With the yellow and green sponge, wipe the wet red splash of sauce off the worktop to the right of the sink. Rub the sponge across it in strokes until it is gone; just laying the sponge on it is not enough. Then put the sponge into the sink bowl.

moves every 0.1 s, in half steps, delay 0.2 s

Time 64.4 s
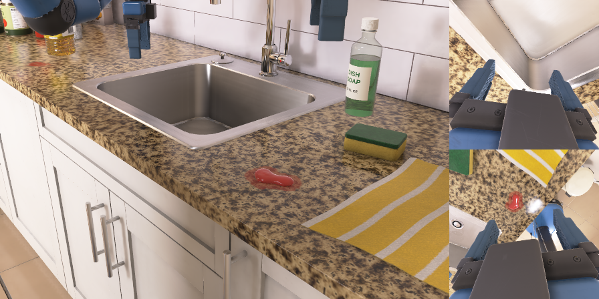C524 R531527402500600500494500400094e462489366 L443570553500600500494500400094e414532482

hold
L510500485500502497500
L528504464501504493500
L547508442502508491500
R500498497 L559510424502510489500
L567508415500510487500
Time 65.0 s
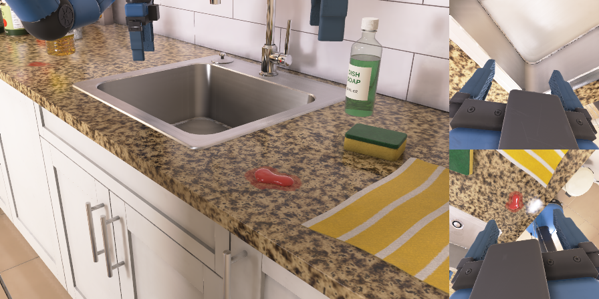C524 R531527402500600500494500400094e463489366 L447570548503600500491501400094e414534479

L569508414500510487500
L570508418500510487500
L572506419499512489500
L573504421499512489500
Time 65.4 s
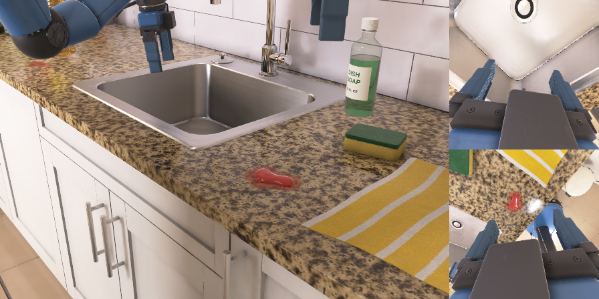C524 R531527402500600500494500400094e463489366 L462572529513599501484503401094e414540466

L576504420498512487500
L578500422496510489500
L579498423498510490500
L581498427498512490500
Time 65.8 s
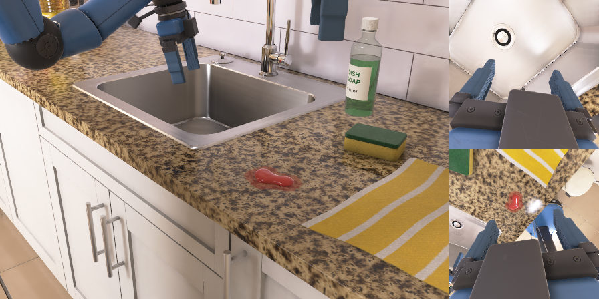C524 R531527402500600500494500400094e463489366 L478573511521598499475504403094e415542457

L582498428495512490500
L584496430494510492500
L584494432495510493500
L584494432497512492500
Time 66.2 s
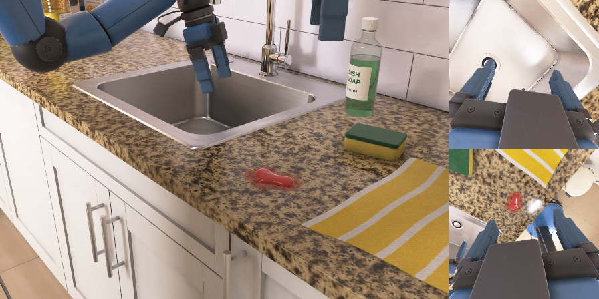C524 R531527402500600500494500400094e463489366 L497573494527596494467504406094e419542453

L587494432495512490500
L587494432494510492500
L587492435494510492500
L589492436494510492500
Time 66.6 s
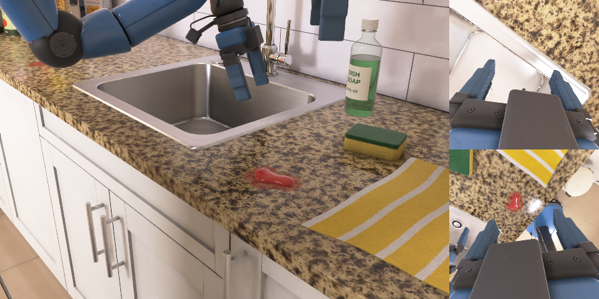C524 R531527402500600500494500400094e463489366 L516572479531594489460502409094e427540451

L589492436495510493500
L587492438495510493500
L589490439494510492500
L589490439494510492500
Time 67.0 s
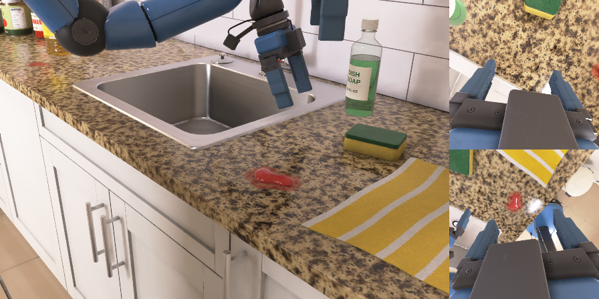C524 R531527402500600500494500400094e463489366 L535571464535592482453501412094e439534450

L585492441497510492500
L570492449497508492500
L552492463497506495500
L530494481
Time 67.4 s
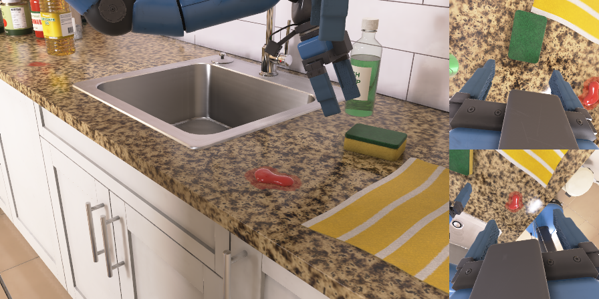C524 R531527402500600500494500400094e463489366 L554569450538589476446500416094e453525448

L511496493
hold
hold
hold
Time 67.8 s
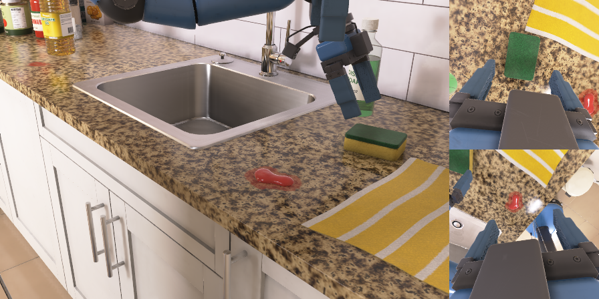C524 R531527402500600500494500400094e463489366 L560569446539589474444500417094e459520446

hold
L508520497
L518542492
L523548488
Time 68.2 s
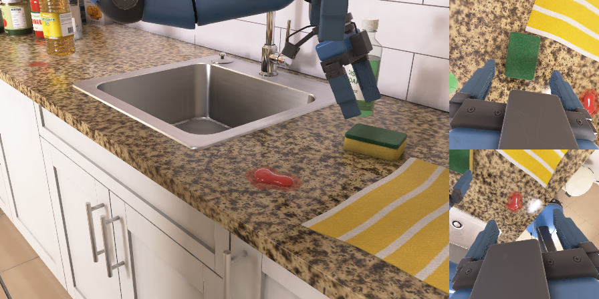C524 R531527402500600500494500400094e463489366 L560569446539588474445500417094e459520446

L523550488
L520544488
L515532489
L508516494
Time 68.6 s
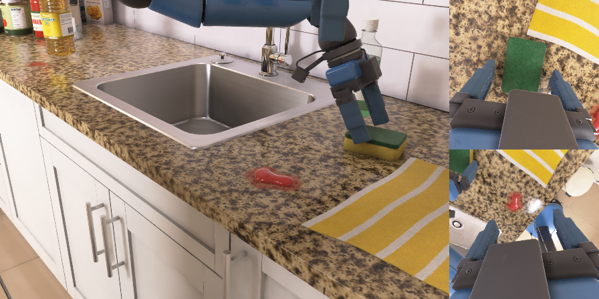C524 R531527402500600500494500400094e463489366 L565580444539589474444500417094e464514446

hold
hold
L499498502500500500460
L499500502500500500460
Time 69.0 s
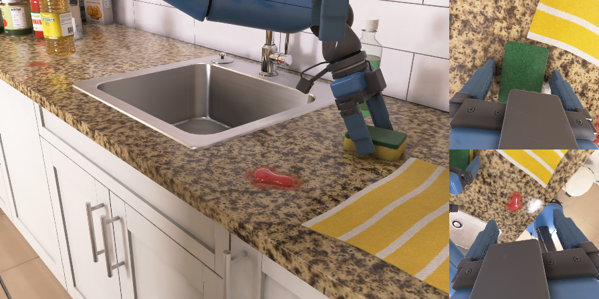C524 R531527402500600500494500400094e463489366 L567584442539588474444500417094e469508446

L500500500500500500460
hold
L500498500500500500465
hold
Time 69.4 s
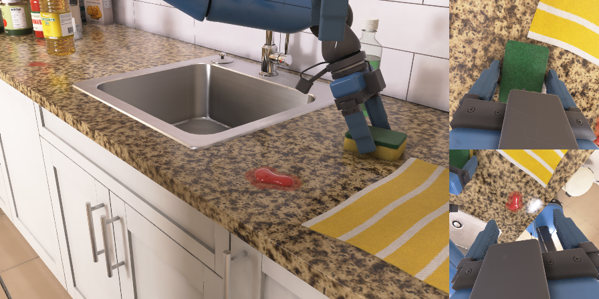C524 R531527402500600500494500400094e463489366 L567584443539588474444500417072e468508446

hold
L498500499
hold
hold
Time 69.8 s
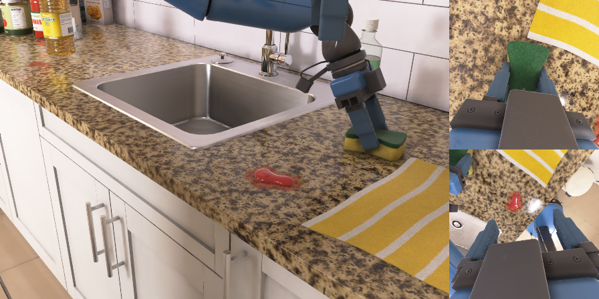C524 R531527402500600500494500400094e463489366 L567583443539588474444500417046e469508446

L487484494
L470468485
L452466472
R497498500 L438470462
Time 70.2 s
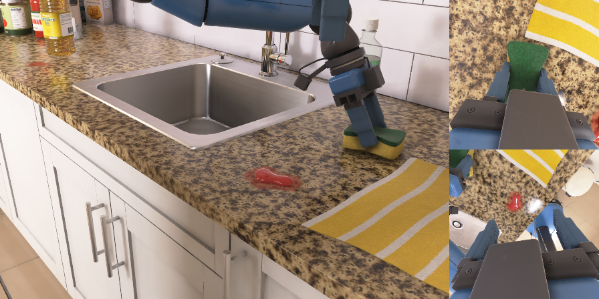C524 R531527402500600500494500400094e463489366 L565581442539589474444500417046e466511445

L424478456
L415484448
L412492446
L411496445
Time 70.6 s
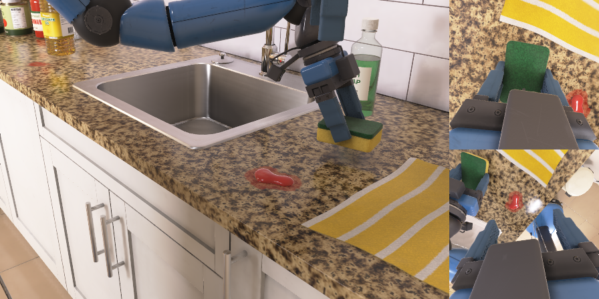C524 R531527402500600500494500400094e463489366 L550575433539588474445500417063e450528440

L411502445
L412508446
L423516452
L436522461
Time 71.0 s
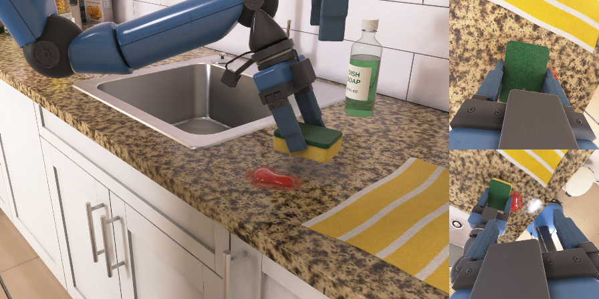C524 R531527402500600500494500400094e463489366 L530575421539588474445500417065e432540435

L457524474
L476524485
L490516494
L497508497
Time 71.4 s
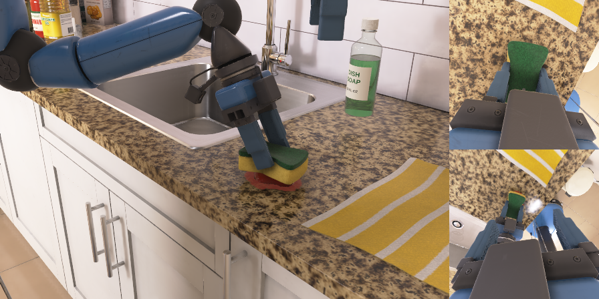C524 R531527402500600500494500400094e463489366 L518580414539588474445500417046e418545433

hold
hold
hold
hold
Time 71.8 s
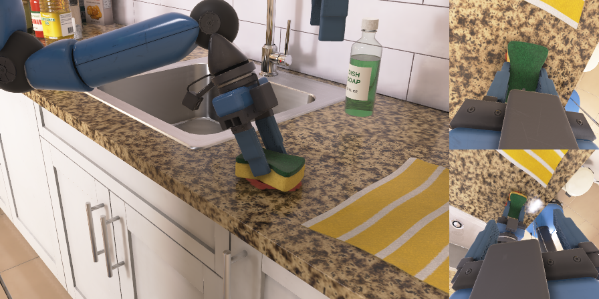C524 R531527402500600500494500400094e463489366 L517581413539589474444500417046e416545433

hold
L505500507
L509502511
L506502508
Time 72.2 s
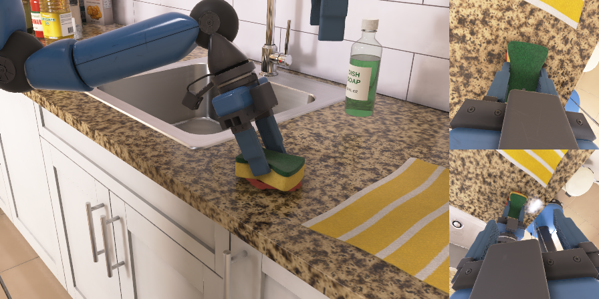C524 R531527402500600500494500400094e463489366 L517581414539589474444500417046e416545433

L499502504
L493500499
L488500492
L489500485
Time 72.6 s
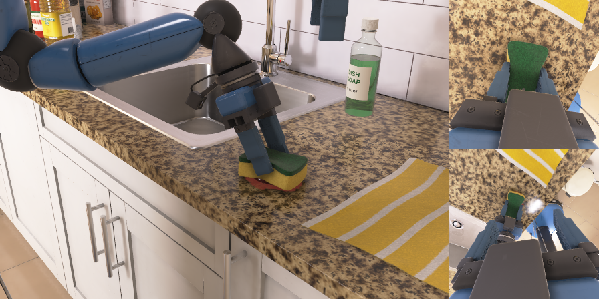C524 R531527402500600500494500400094e462489366 L518582415539589474444500417046e417545433

L490498484
L493500486
L498502490
L504500498
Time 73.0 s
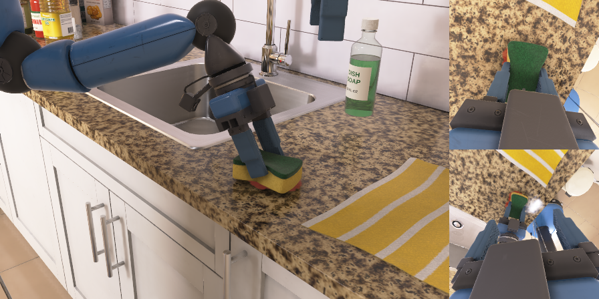C524 R531527402500600500494500400094e462489366 L516582412539588474444500417046e415545433

L510498506
L512500513
L513500519
L508500518
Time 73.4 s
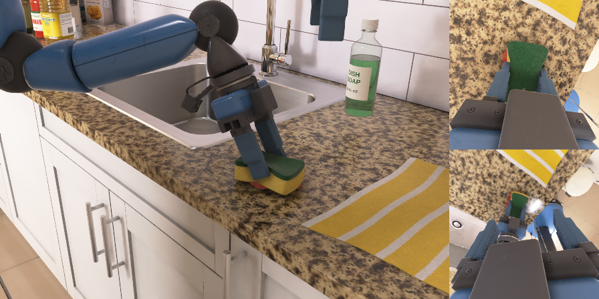C524 R531527402500600500494500400094e463489366 L517582412539589474444500417046e416545433

L504500514
L495498506
L488498495
L483500486
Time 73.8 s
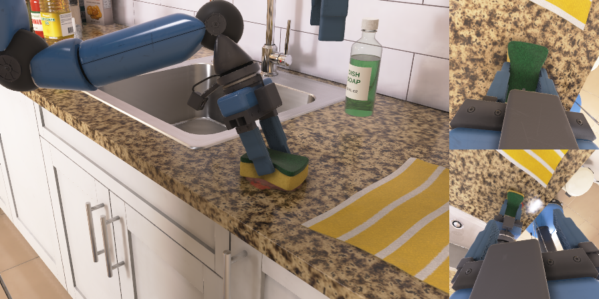C524 R531527402500600500494500400094e462489366 L519582416539588474444500417046e418545433

L486500480
L488500480
L493500481
L502500489
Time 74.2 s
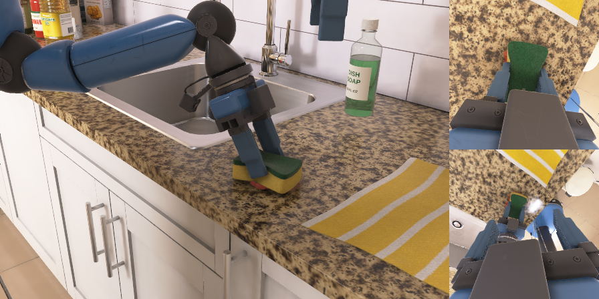C524 R531527402500600500494500400094e462489366 L516582413539588474444500417046e415545433

L508500499
L514500512
L517500520
L516498524
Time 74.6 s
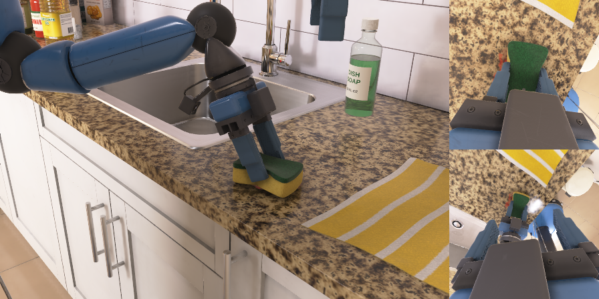C524 R531527402500600500494500400094e462489366 L517583411539589474444500417046e415545432

L509498523
L500500516
L492500506
L484500491
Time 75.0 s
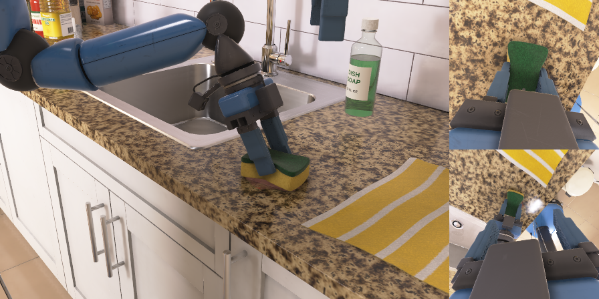C524 R531527402500600500494500400094e462489366 L520583416539589474444500417046e418544433

L480500480
L482498474
L487498473
L494500479
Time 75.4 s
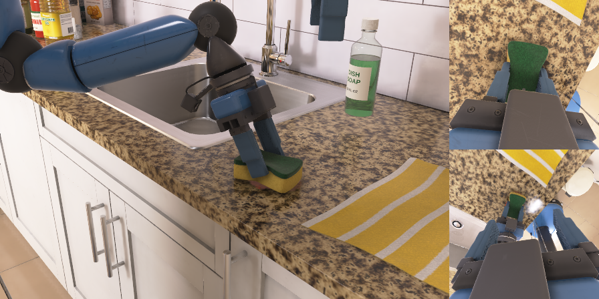C524 R531527402500600500494500400094e462489366 L516583414539588474444500417046e415545433

L505500488
L514500502
L518500516
L520500525
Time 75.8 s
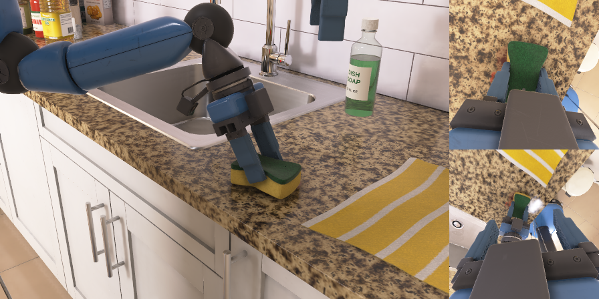C524 R531527402500600500494500400094e462489366 L516583410539589474444500417046e414545432

L518500531
L508498528
L497498519
L487500502
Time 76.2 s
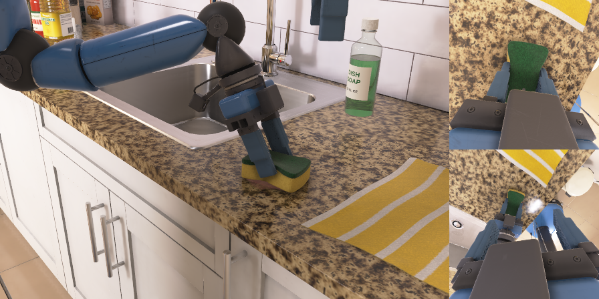C524 R531527402500600500494500400094e462489366 L520583416539588474444500417046e418544433

L479500487
L477500475
L478500468
L486500470
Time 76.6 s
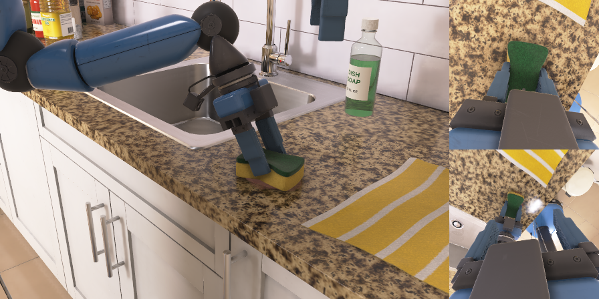C524 R531527402500600500494500400094e462489366 L517583415539588474444500417046e416545433

L495500475
L499498486
L500498494
hold
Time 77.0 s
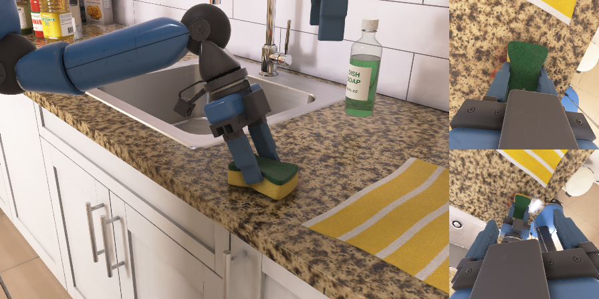C524 R531527402500600500494500400094e462489366 L514583409539589474444500417046e413546432

L500500500
hold
hold
L506500502
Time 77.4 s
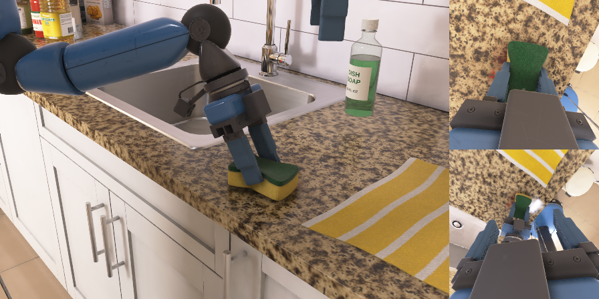C524 R531527402500600500494500400094e463489366 L514583409539589474444500417046e413546432

L515500505
L522498514
L525500526
L521500534
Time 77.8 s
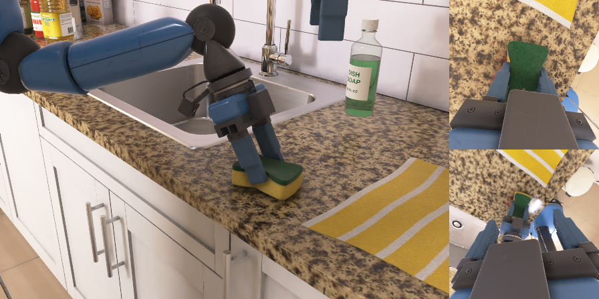C524 R531527402500600500494500400094e462489366 L517583410539588474444500417046e415545432

L516500537
L502500528
L490498515
L481498497
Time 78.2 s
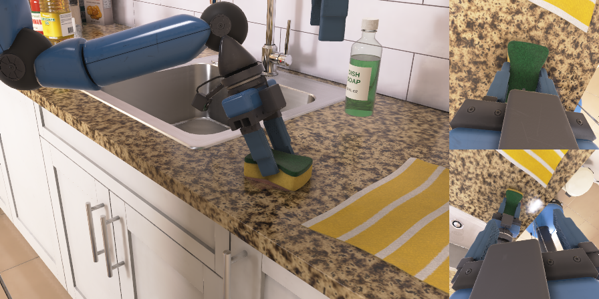C524 R531527402500600500494500400094e463489366 L521583417539588474444500417046e419544433

L474500481
L472500468
L474500459
L484500463
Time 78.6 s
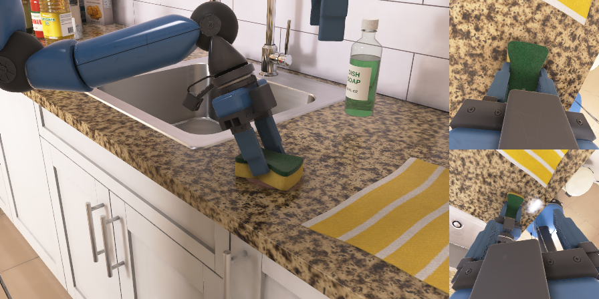C524 R531527402500600500494500400094e462489366 L516583416539588474444500417046e416545433

L496500470
L512500486
L525500505
L530500523
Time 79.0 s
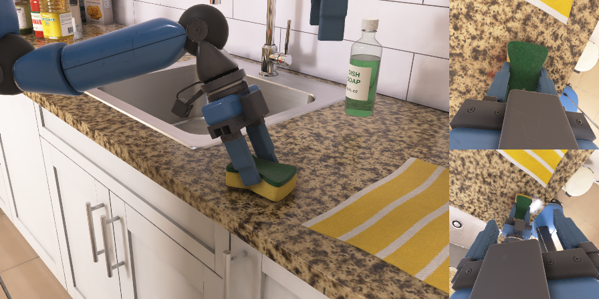C524 R531527402500600500494500400094e462489366 L514583408539589474444500417046e413546432

L528500538
L522500542
L513500540
L499498528
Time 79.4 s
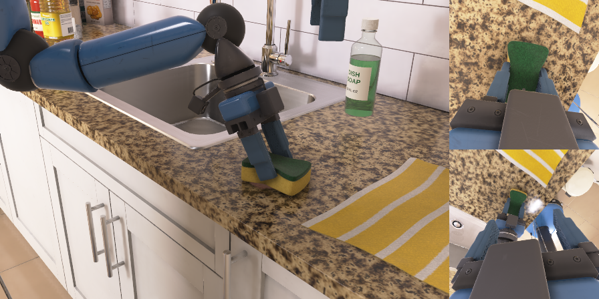C524 R531527402500600500494500400094e463489366 L520583414539588474444500417046e418544433

L487498512
L475500492
L467500471
L467500459
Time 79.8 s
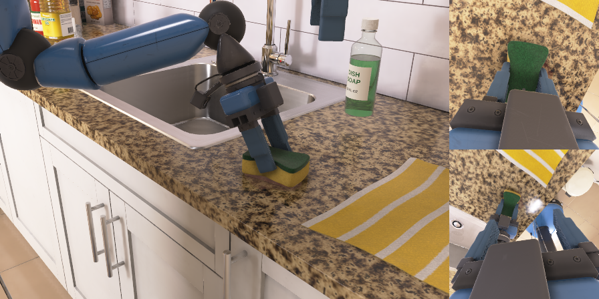C524 R531527402500600500494500400094e462489366 L520583419539588474444500417046e418544434

L474500454
L488500458
L502500470
L516500490
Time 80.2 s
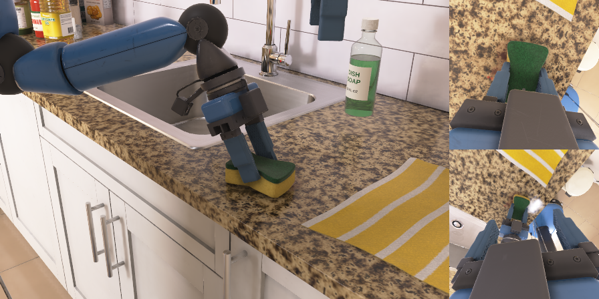C524 R531527402500600500494500400094e462489366 L513583410539589474444500417046e412546433

L529500512
L535500533
L533500547
L524500549
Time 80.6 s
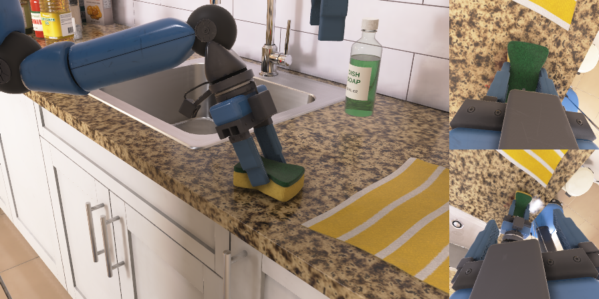C524 R531527402500600500494500400094e462489366 L518583409539588474444500417046e416545432

L512500544
L495500527
L479500509
L467500483
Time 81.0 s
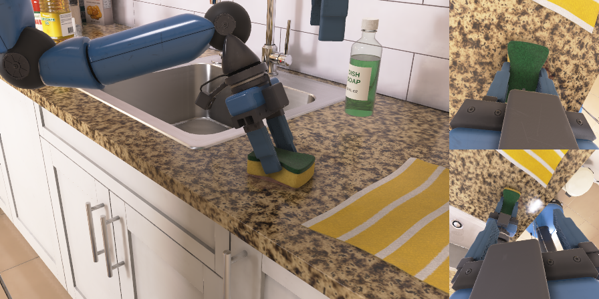C524 R531527402500600500494500400094e463489366 L522583420539588474444500417046e420544434

L460500461
L463500448
L473500445
L491500455
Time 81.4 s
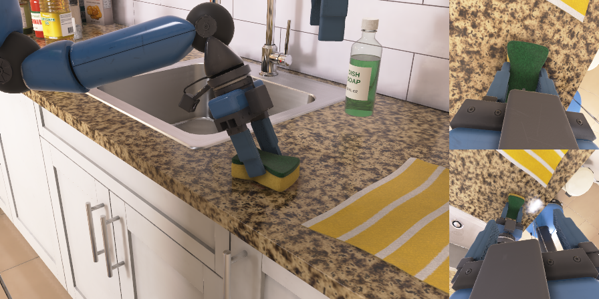C524 R531527402500600500494500400094e462489366 L515583414539588474445500417046e414545433

L506500471
L524500497
L537502521
L542500544
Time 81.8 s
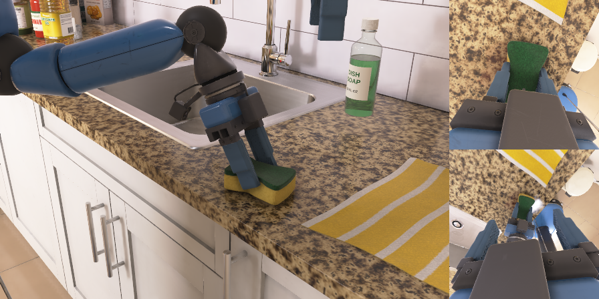C524 R531527402500600500494500400094e462489366 L514583406539589474444500417046e412546432

L537500558
L524500558
L509500548
L501500530
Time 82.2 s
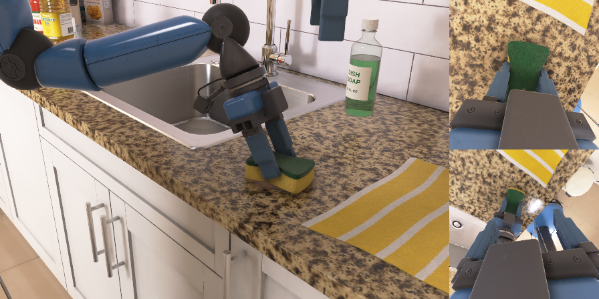C524 R531527402500600500494500400094e462489366 L522583416539588474444500417046e420544433

hold
hold
L500500500
hold
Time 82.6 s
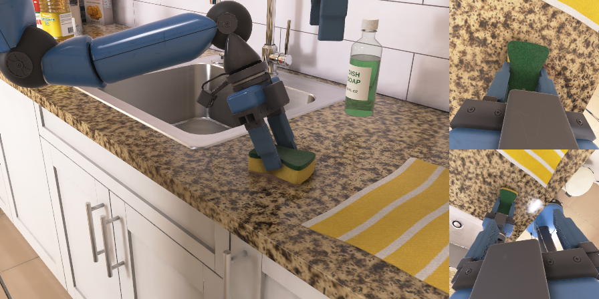C524 R531527402500600500494500400094e462489366 L523583422539588474444500417046e421544435

hold
L485502495
L469504487
L459504465
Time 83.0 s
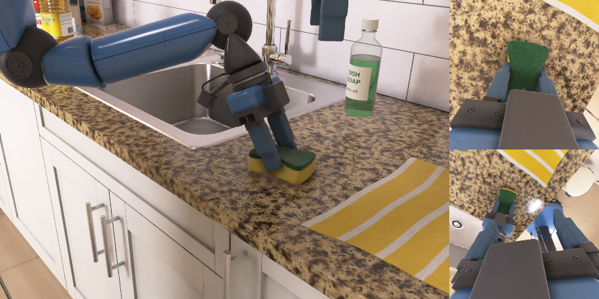C524 R531527402500600500494500400094e463489366 L523583421539588474444500417046e421544435

L454504443
L461504432
L471504436
L491504452
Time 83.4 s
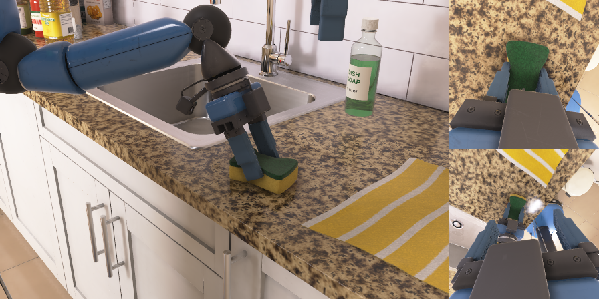C524 R531527402500600500494500400094e463489366 L514584413539588474445500417046e413546433

L511504478
L531504510
L546504539
L550504564
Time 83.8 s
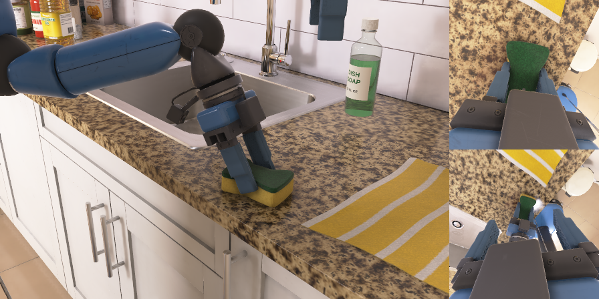C524 R531527402500600500494500400094e462489366 L513584405539589474444500417046e412546431

L547504574
L532504567
L512504550
L489504519
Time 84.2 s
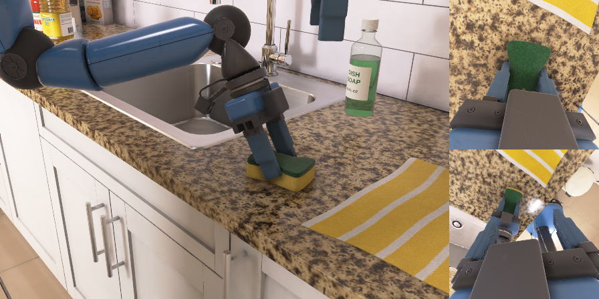C524 R531527402500600500494500400094e462489366 L523584418539588474444500417046e420544433

L471502488
L454504455
L448504432500500500500
L453504423
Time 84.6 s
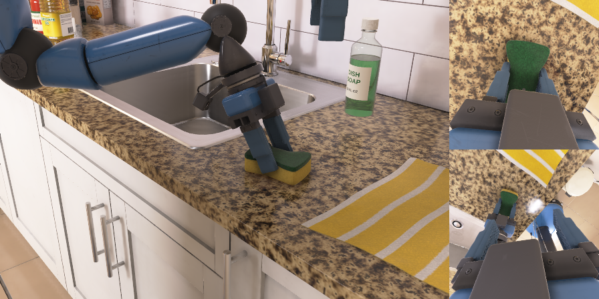C524 R531527402500600500494500400094e463489366 L520584420539588474445500417046e419544435

L463504429
L485504450
L507504477
L530502515
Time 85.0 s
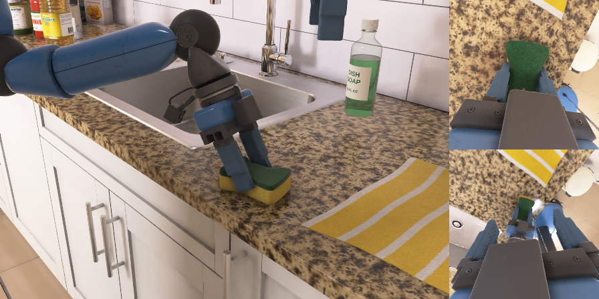C524 R531527402500600500494500400094e462489366 L511584405540588474445501417046e410546432

L546502547
L554502572
L553498582
L540498576
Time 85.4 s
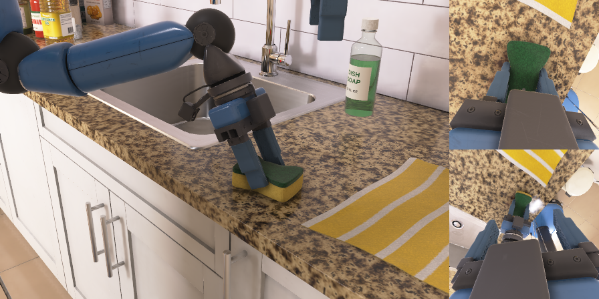C524 R531527402500600500494500400094e462489366 L518584411539588474444500417046e415545432

L523498556
L509498529
L502498510
hold
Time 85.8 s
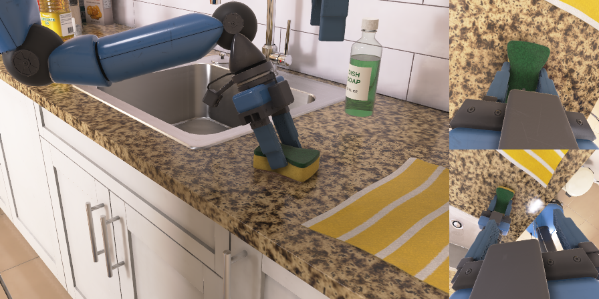C524 R531527402500600500494500400094e463489366 L525584425539588473444499417046e423543435

hold
L480504483
L459506465
L447506444
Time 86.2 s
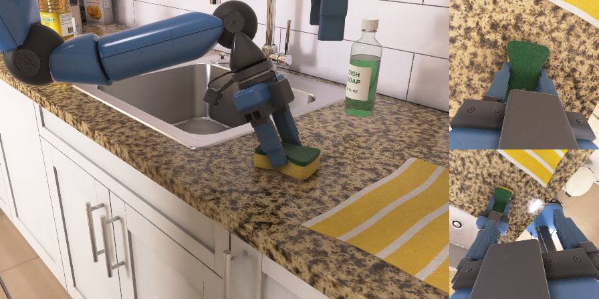C524 R531527402500600500494500400094e462489366 L525584425539588474445500417046e423543436

L445506426
L451506421
L465506428
L486506451
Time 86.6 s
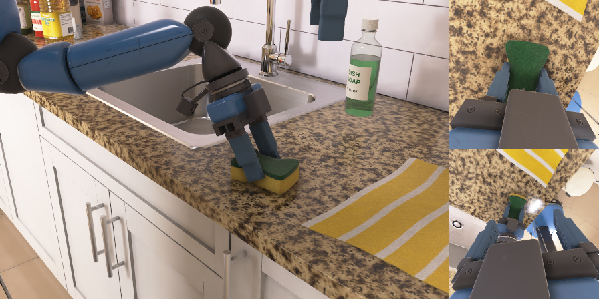C524 R531527402500600500494500400094e463489366 L514584412540588474445500417046e413546433

L508506481
L531506516
L547504543
L552504565
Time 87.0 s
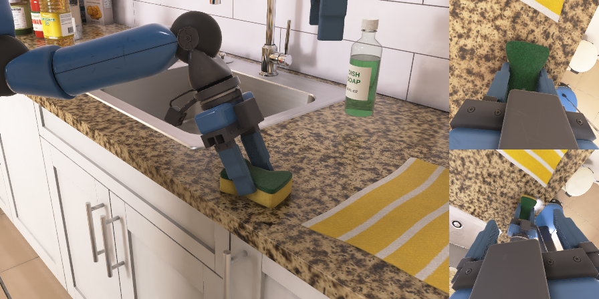C524 R531527402500600500494500400094e462489366 L512585405539588474445500417046e411546431

L548504576
L534504568
L515504550
L490504518
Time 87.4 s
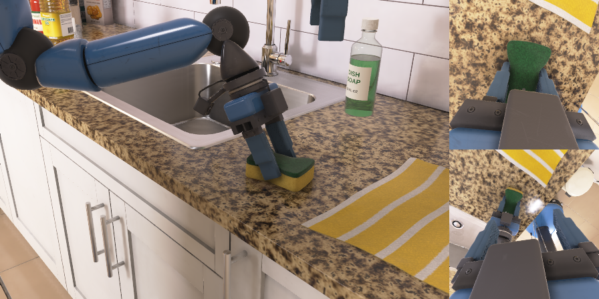C524 R531527402500600500494500400094e462489366 L523585418539588473444499417046e420544434

R498500499 L469504487
L454504455
L449504433
R498498499 L455504427
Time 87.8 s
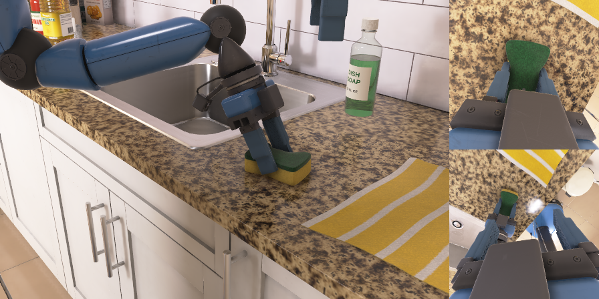C524 R531527402500600500494500400094e462489366 L520585420540588474445500417046e418544435

L466504432
L487504454
L508504481
L528504513
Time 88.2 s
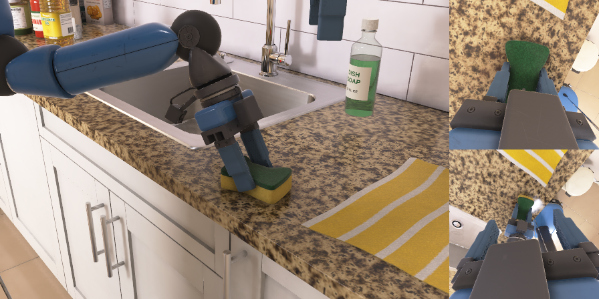C524 R530527402500600500494500400094e462489366 L511585406540588474445501417046e410546432

L543504542
L550506564
L548504576
L535504570
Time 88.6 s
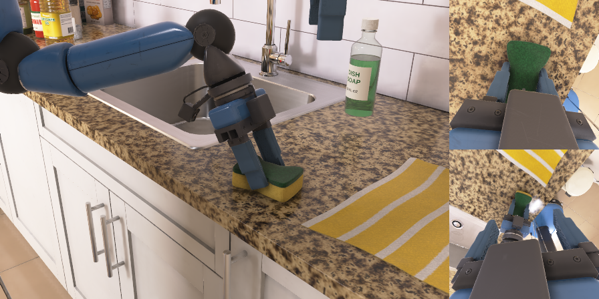C524 R530527402500600500494500400094e462489366 L518585410539588474444500417046e415545432

R502500501 L515504550
L493504518
L472504487
L455504454
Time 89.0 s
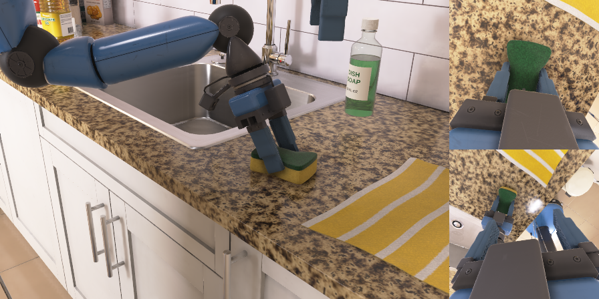C524 R531527402500600500494500400094e462489366 L524585423539588473444499417046e421543435

L446504430
R498500499 L450504423
L462504428
L485504450
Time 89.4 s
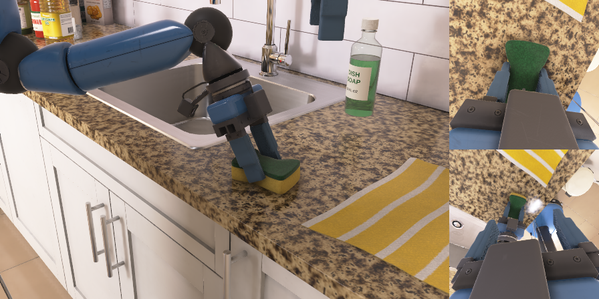C524 R531527402500600500494500400094e463489366 L514585412540588474445500417046e413546433

L505504478
L528504516
L546502547
L557502572
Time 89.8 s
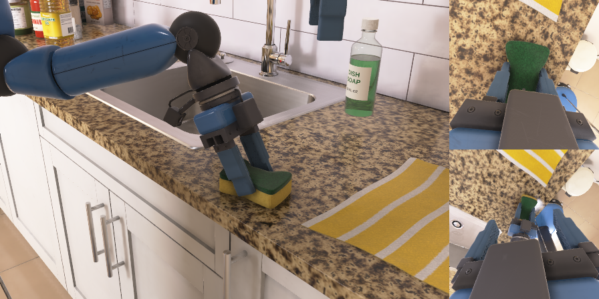C524 R531527402500600500494500400094e462489366 L512585404539588474445500417046e410546431

L555500584
R502500501 L540498576
L523498556
L510498532
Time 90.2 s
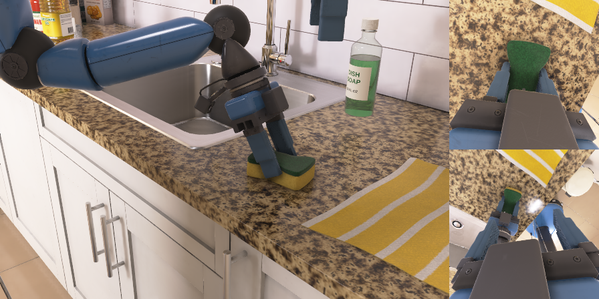C524 R531527402500600500494500400094e462489366 L523584420539588473444500417046e420544434

hold
hold
hold
L480504486
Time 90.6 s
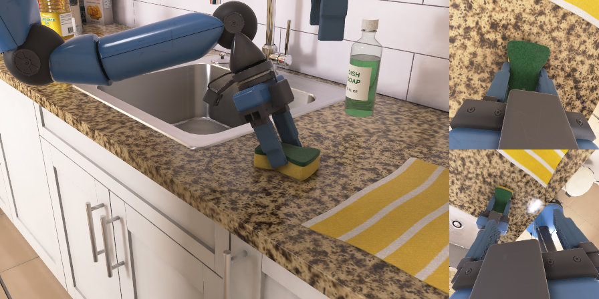C524 R531527402500600500494500400094e463489366 L525584425539588474444500417046e423543436

L459508468
L445506445
L438506428
L445506426
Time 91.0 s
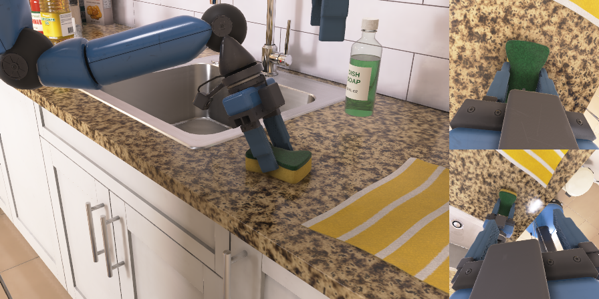C524 R531527402500600500494500400094e463489366 L520584421540588474445500417046e419544435

L459506434
L482506456
L506506484
L528506516
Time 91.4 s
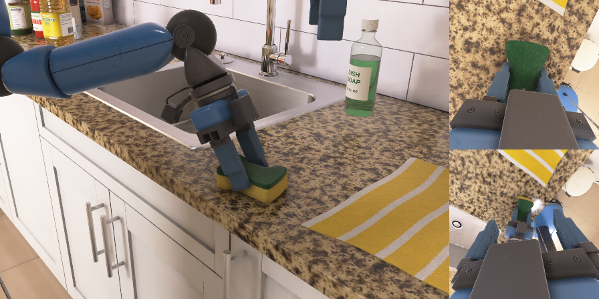C524 R530527402500600500494500400094e462489366 L509585407540588474445501417046e408547432

L544506543
L550504564
L548504573
L535506564
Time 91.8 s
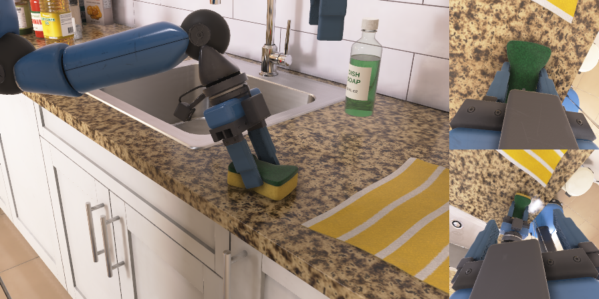C524 R530527402500600500494500400094e462489366 L516585412539588473444500417046e413546432

L515504547
L493504518
L474504488
L457504458
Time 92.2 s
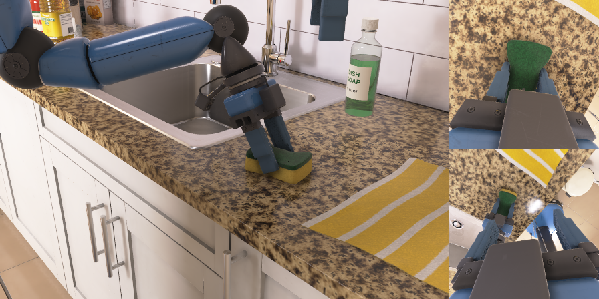C524 R531527402500600500494500400094e462489366 L522585423539588473444499417046e420544435

L450504436
L455504430
L467506435
L488506456
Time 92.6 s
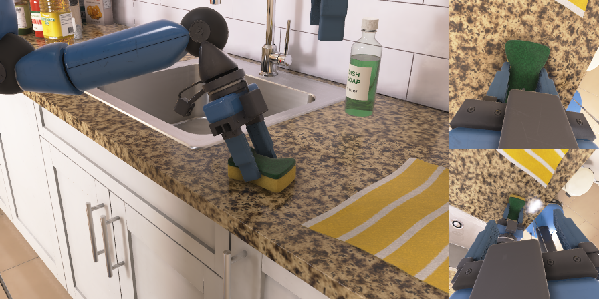C524 R531527402500600500494500400094e463489366 L513585414540588474445500417046e412546433

L506504481
L525504514
L541504541
L550504561
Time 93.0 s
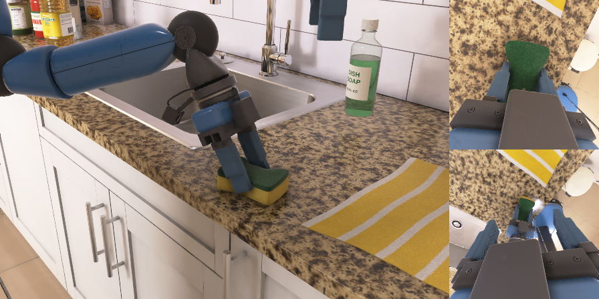C524 R531527402500600500494500400094e462489366 L511585407539588474444500417046e409546432

L548506573
L533504565
L517504548
L493504518
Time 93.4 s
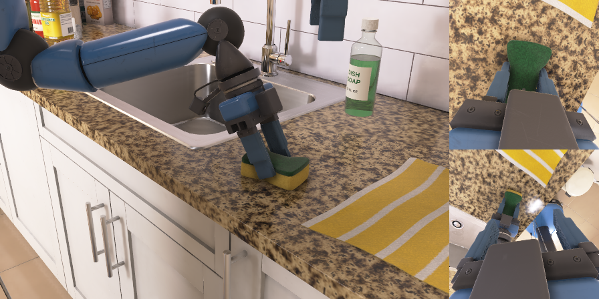C524 R531527402500600500494500400094e462489366 L521585419539588473444500417046e418545434

L472504487
L458504456
L449504433
L452504424
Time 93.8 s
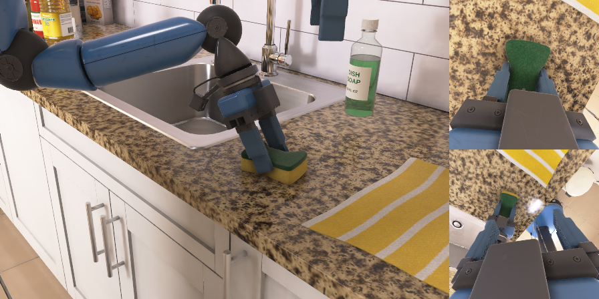C524 R531527402500600500494500400094e463489366 L518585421540588474445500417046e417545435

L462506428
L482506450
L503504479
L527504515
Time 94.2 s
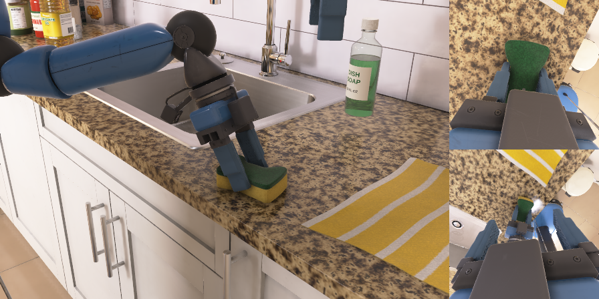C524 R531527402500600500494500400094e462489366 L509585406540588474445501417046e408547432

L546502547
L558500574
L558500586
L541498578
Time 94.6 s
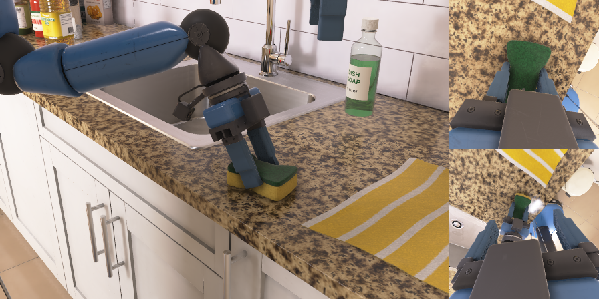C524 R531527402500600500493500400094e462489366 L516585412539588474444500417046e413546432

L525496561
L511498533
L504500511
hold
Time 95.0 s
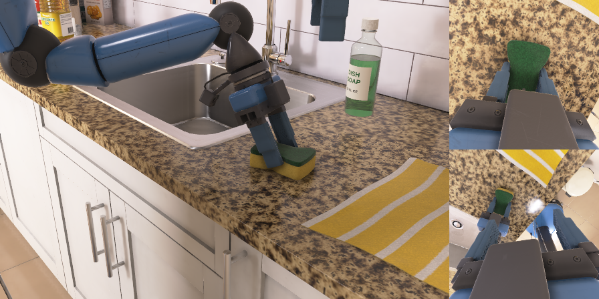C524 R531527402500600500494500400094e462489366 L524584427539588473444499417046e422543436

L502500501
L499498504
L488492524
L475482544
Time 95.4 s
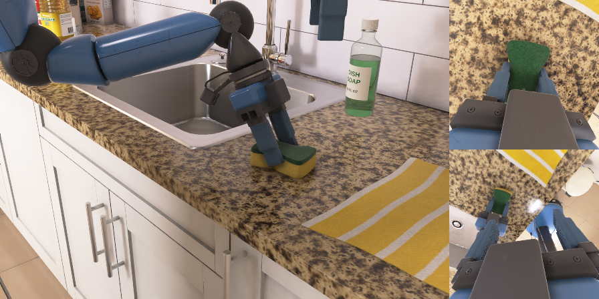C524 R531527402500600500494500400094e462489366 L524584427539588474444500417046e422543436

L461472561
L452466575498500499500
L448466582
L447472584
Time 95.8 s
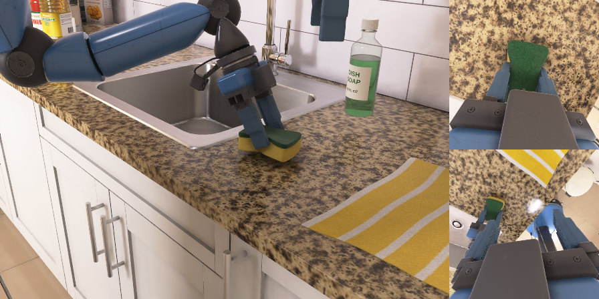C524 R531527402500600500494500400094e463489366 L517579438539588474445500417046e418544438

R500500500 L448478585499500502500
L448484585
L447494586
L449504588500500500500
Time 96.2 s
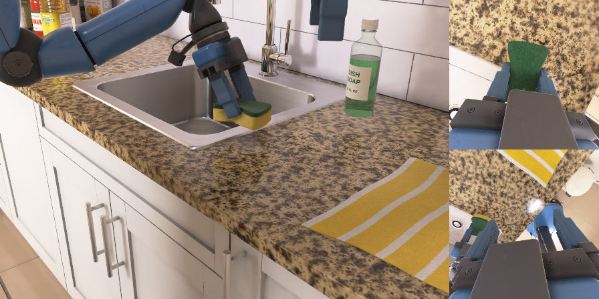C524 R531527402500600500494500400094e462489366 L506573457539588473445499417046e413545442

L451520587
L457536581500500500500
L466556571
L475574563
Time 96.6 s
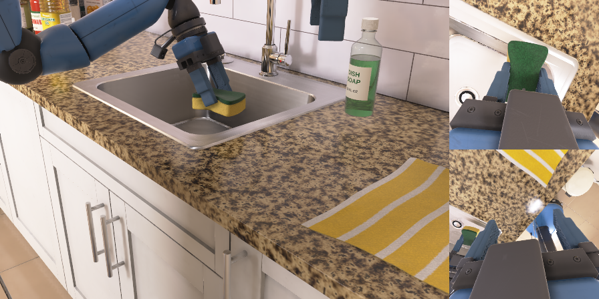C524 R531527402500600500494500400094e463489366 L495576476540587472445499417046e410545446

L485588548
L493596533
L499600523
L504600517504500501500
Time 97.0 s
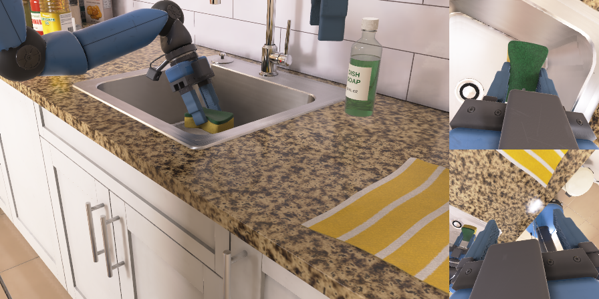C524 R531527402500600500494500400094e462489366 L490594489540587472444498417046e410545449

L505594510
L506582505
L505564504
L504548501
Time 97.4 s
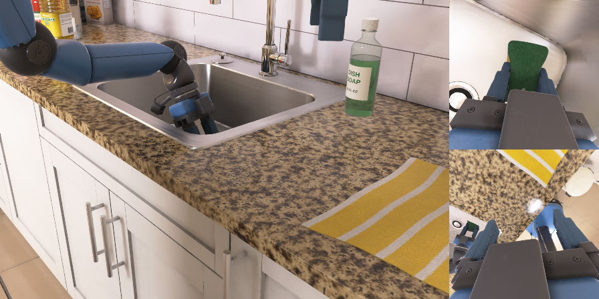C524 R531527402500600500494500400094e462489366 L491615492539588472444499417046e413544453

L503534500503500500500
L502522501
L500510500
hold
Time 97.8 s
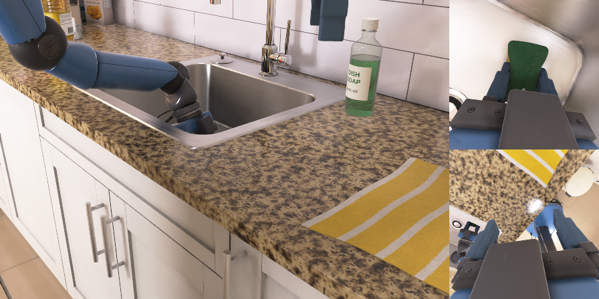C524 R531527402500600500494500400094e462489366 L492625493539588473444500417046e416542456

hold
hold
L500502500500500500536
hold
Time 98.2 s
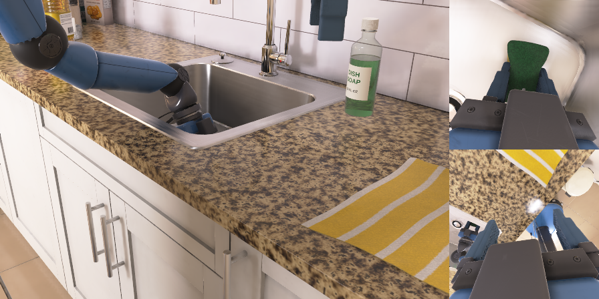C524 R531527402500600500494500400094e462489366 L492626493539588474444500417046e417542456

hold
hold
L500498500
hold
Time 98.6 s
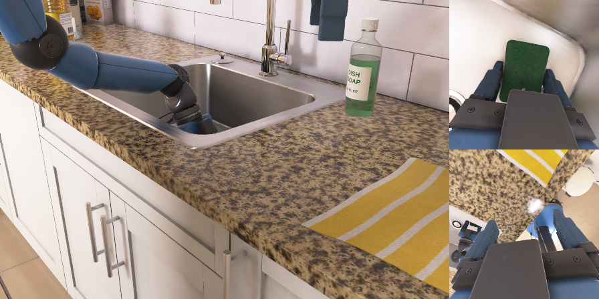C524 R531527402500600500494500400094e462489366 L492626493539588474444500417076e417542457

L497484500
L495460503
L492434506
L492414506
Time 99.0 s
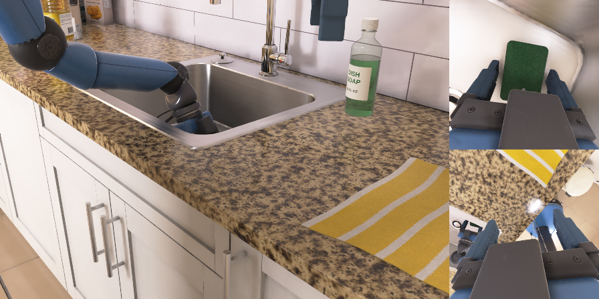C524 R531527402500600500494500400094e462489366 L491624493539588474444500417082e416542456

L492402503
L496398502
L499398502
L502400501499500502500
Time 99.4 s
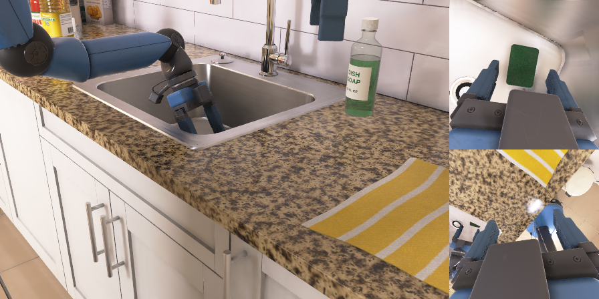C524 R531527402500600500494500400094e463489366 L489604494539588474444501417082e412544452

L500412500
L501430498
L503454500
hold
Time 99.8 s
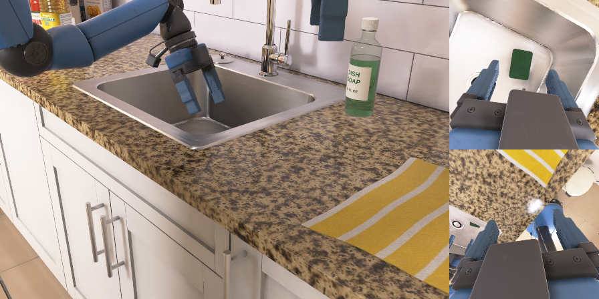C524 R531527402500600500494500400094e462489366 L489583494539588474445500417082e412544452

hold
hold
hold
hold
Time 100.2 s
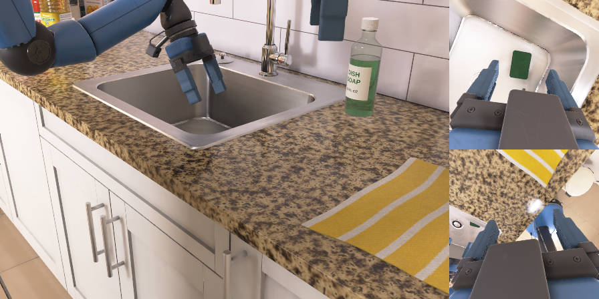C524 R531527402500600500494500400094e462489366 L490580494539588474444500417082e413544453

L498498499
hold
hold
L500500500
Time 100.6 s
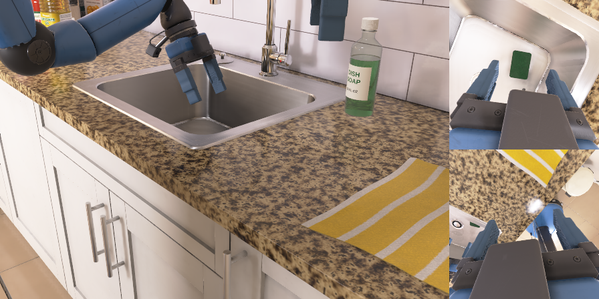C524 R531527402500600500494500400094e462489366 L490580494539588474444500417082e413544453

hold
hold
hold
hold
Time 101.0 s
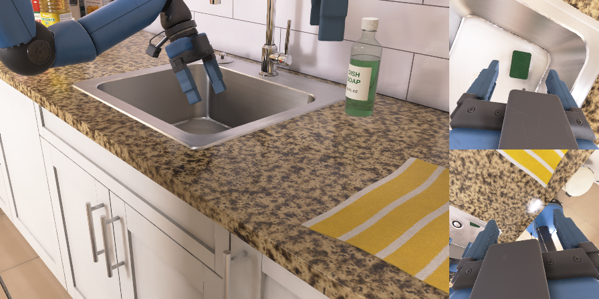C524 R531527402500600500494500400094e462489366 L490580494539588474444500417082e413544453

hold
hold
hold
hold
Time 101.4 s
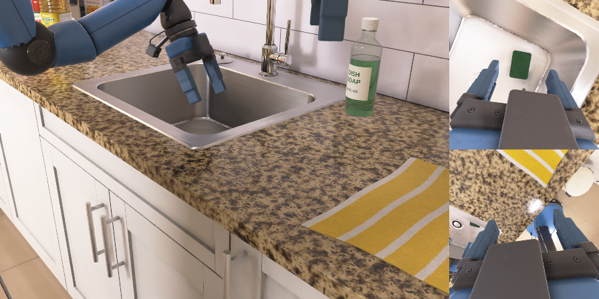C524 R531527402500600500494500400094e462489366 L490580494539588474444500417082e413544453

done
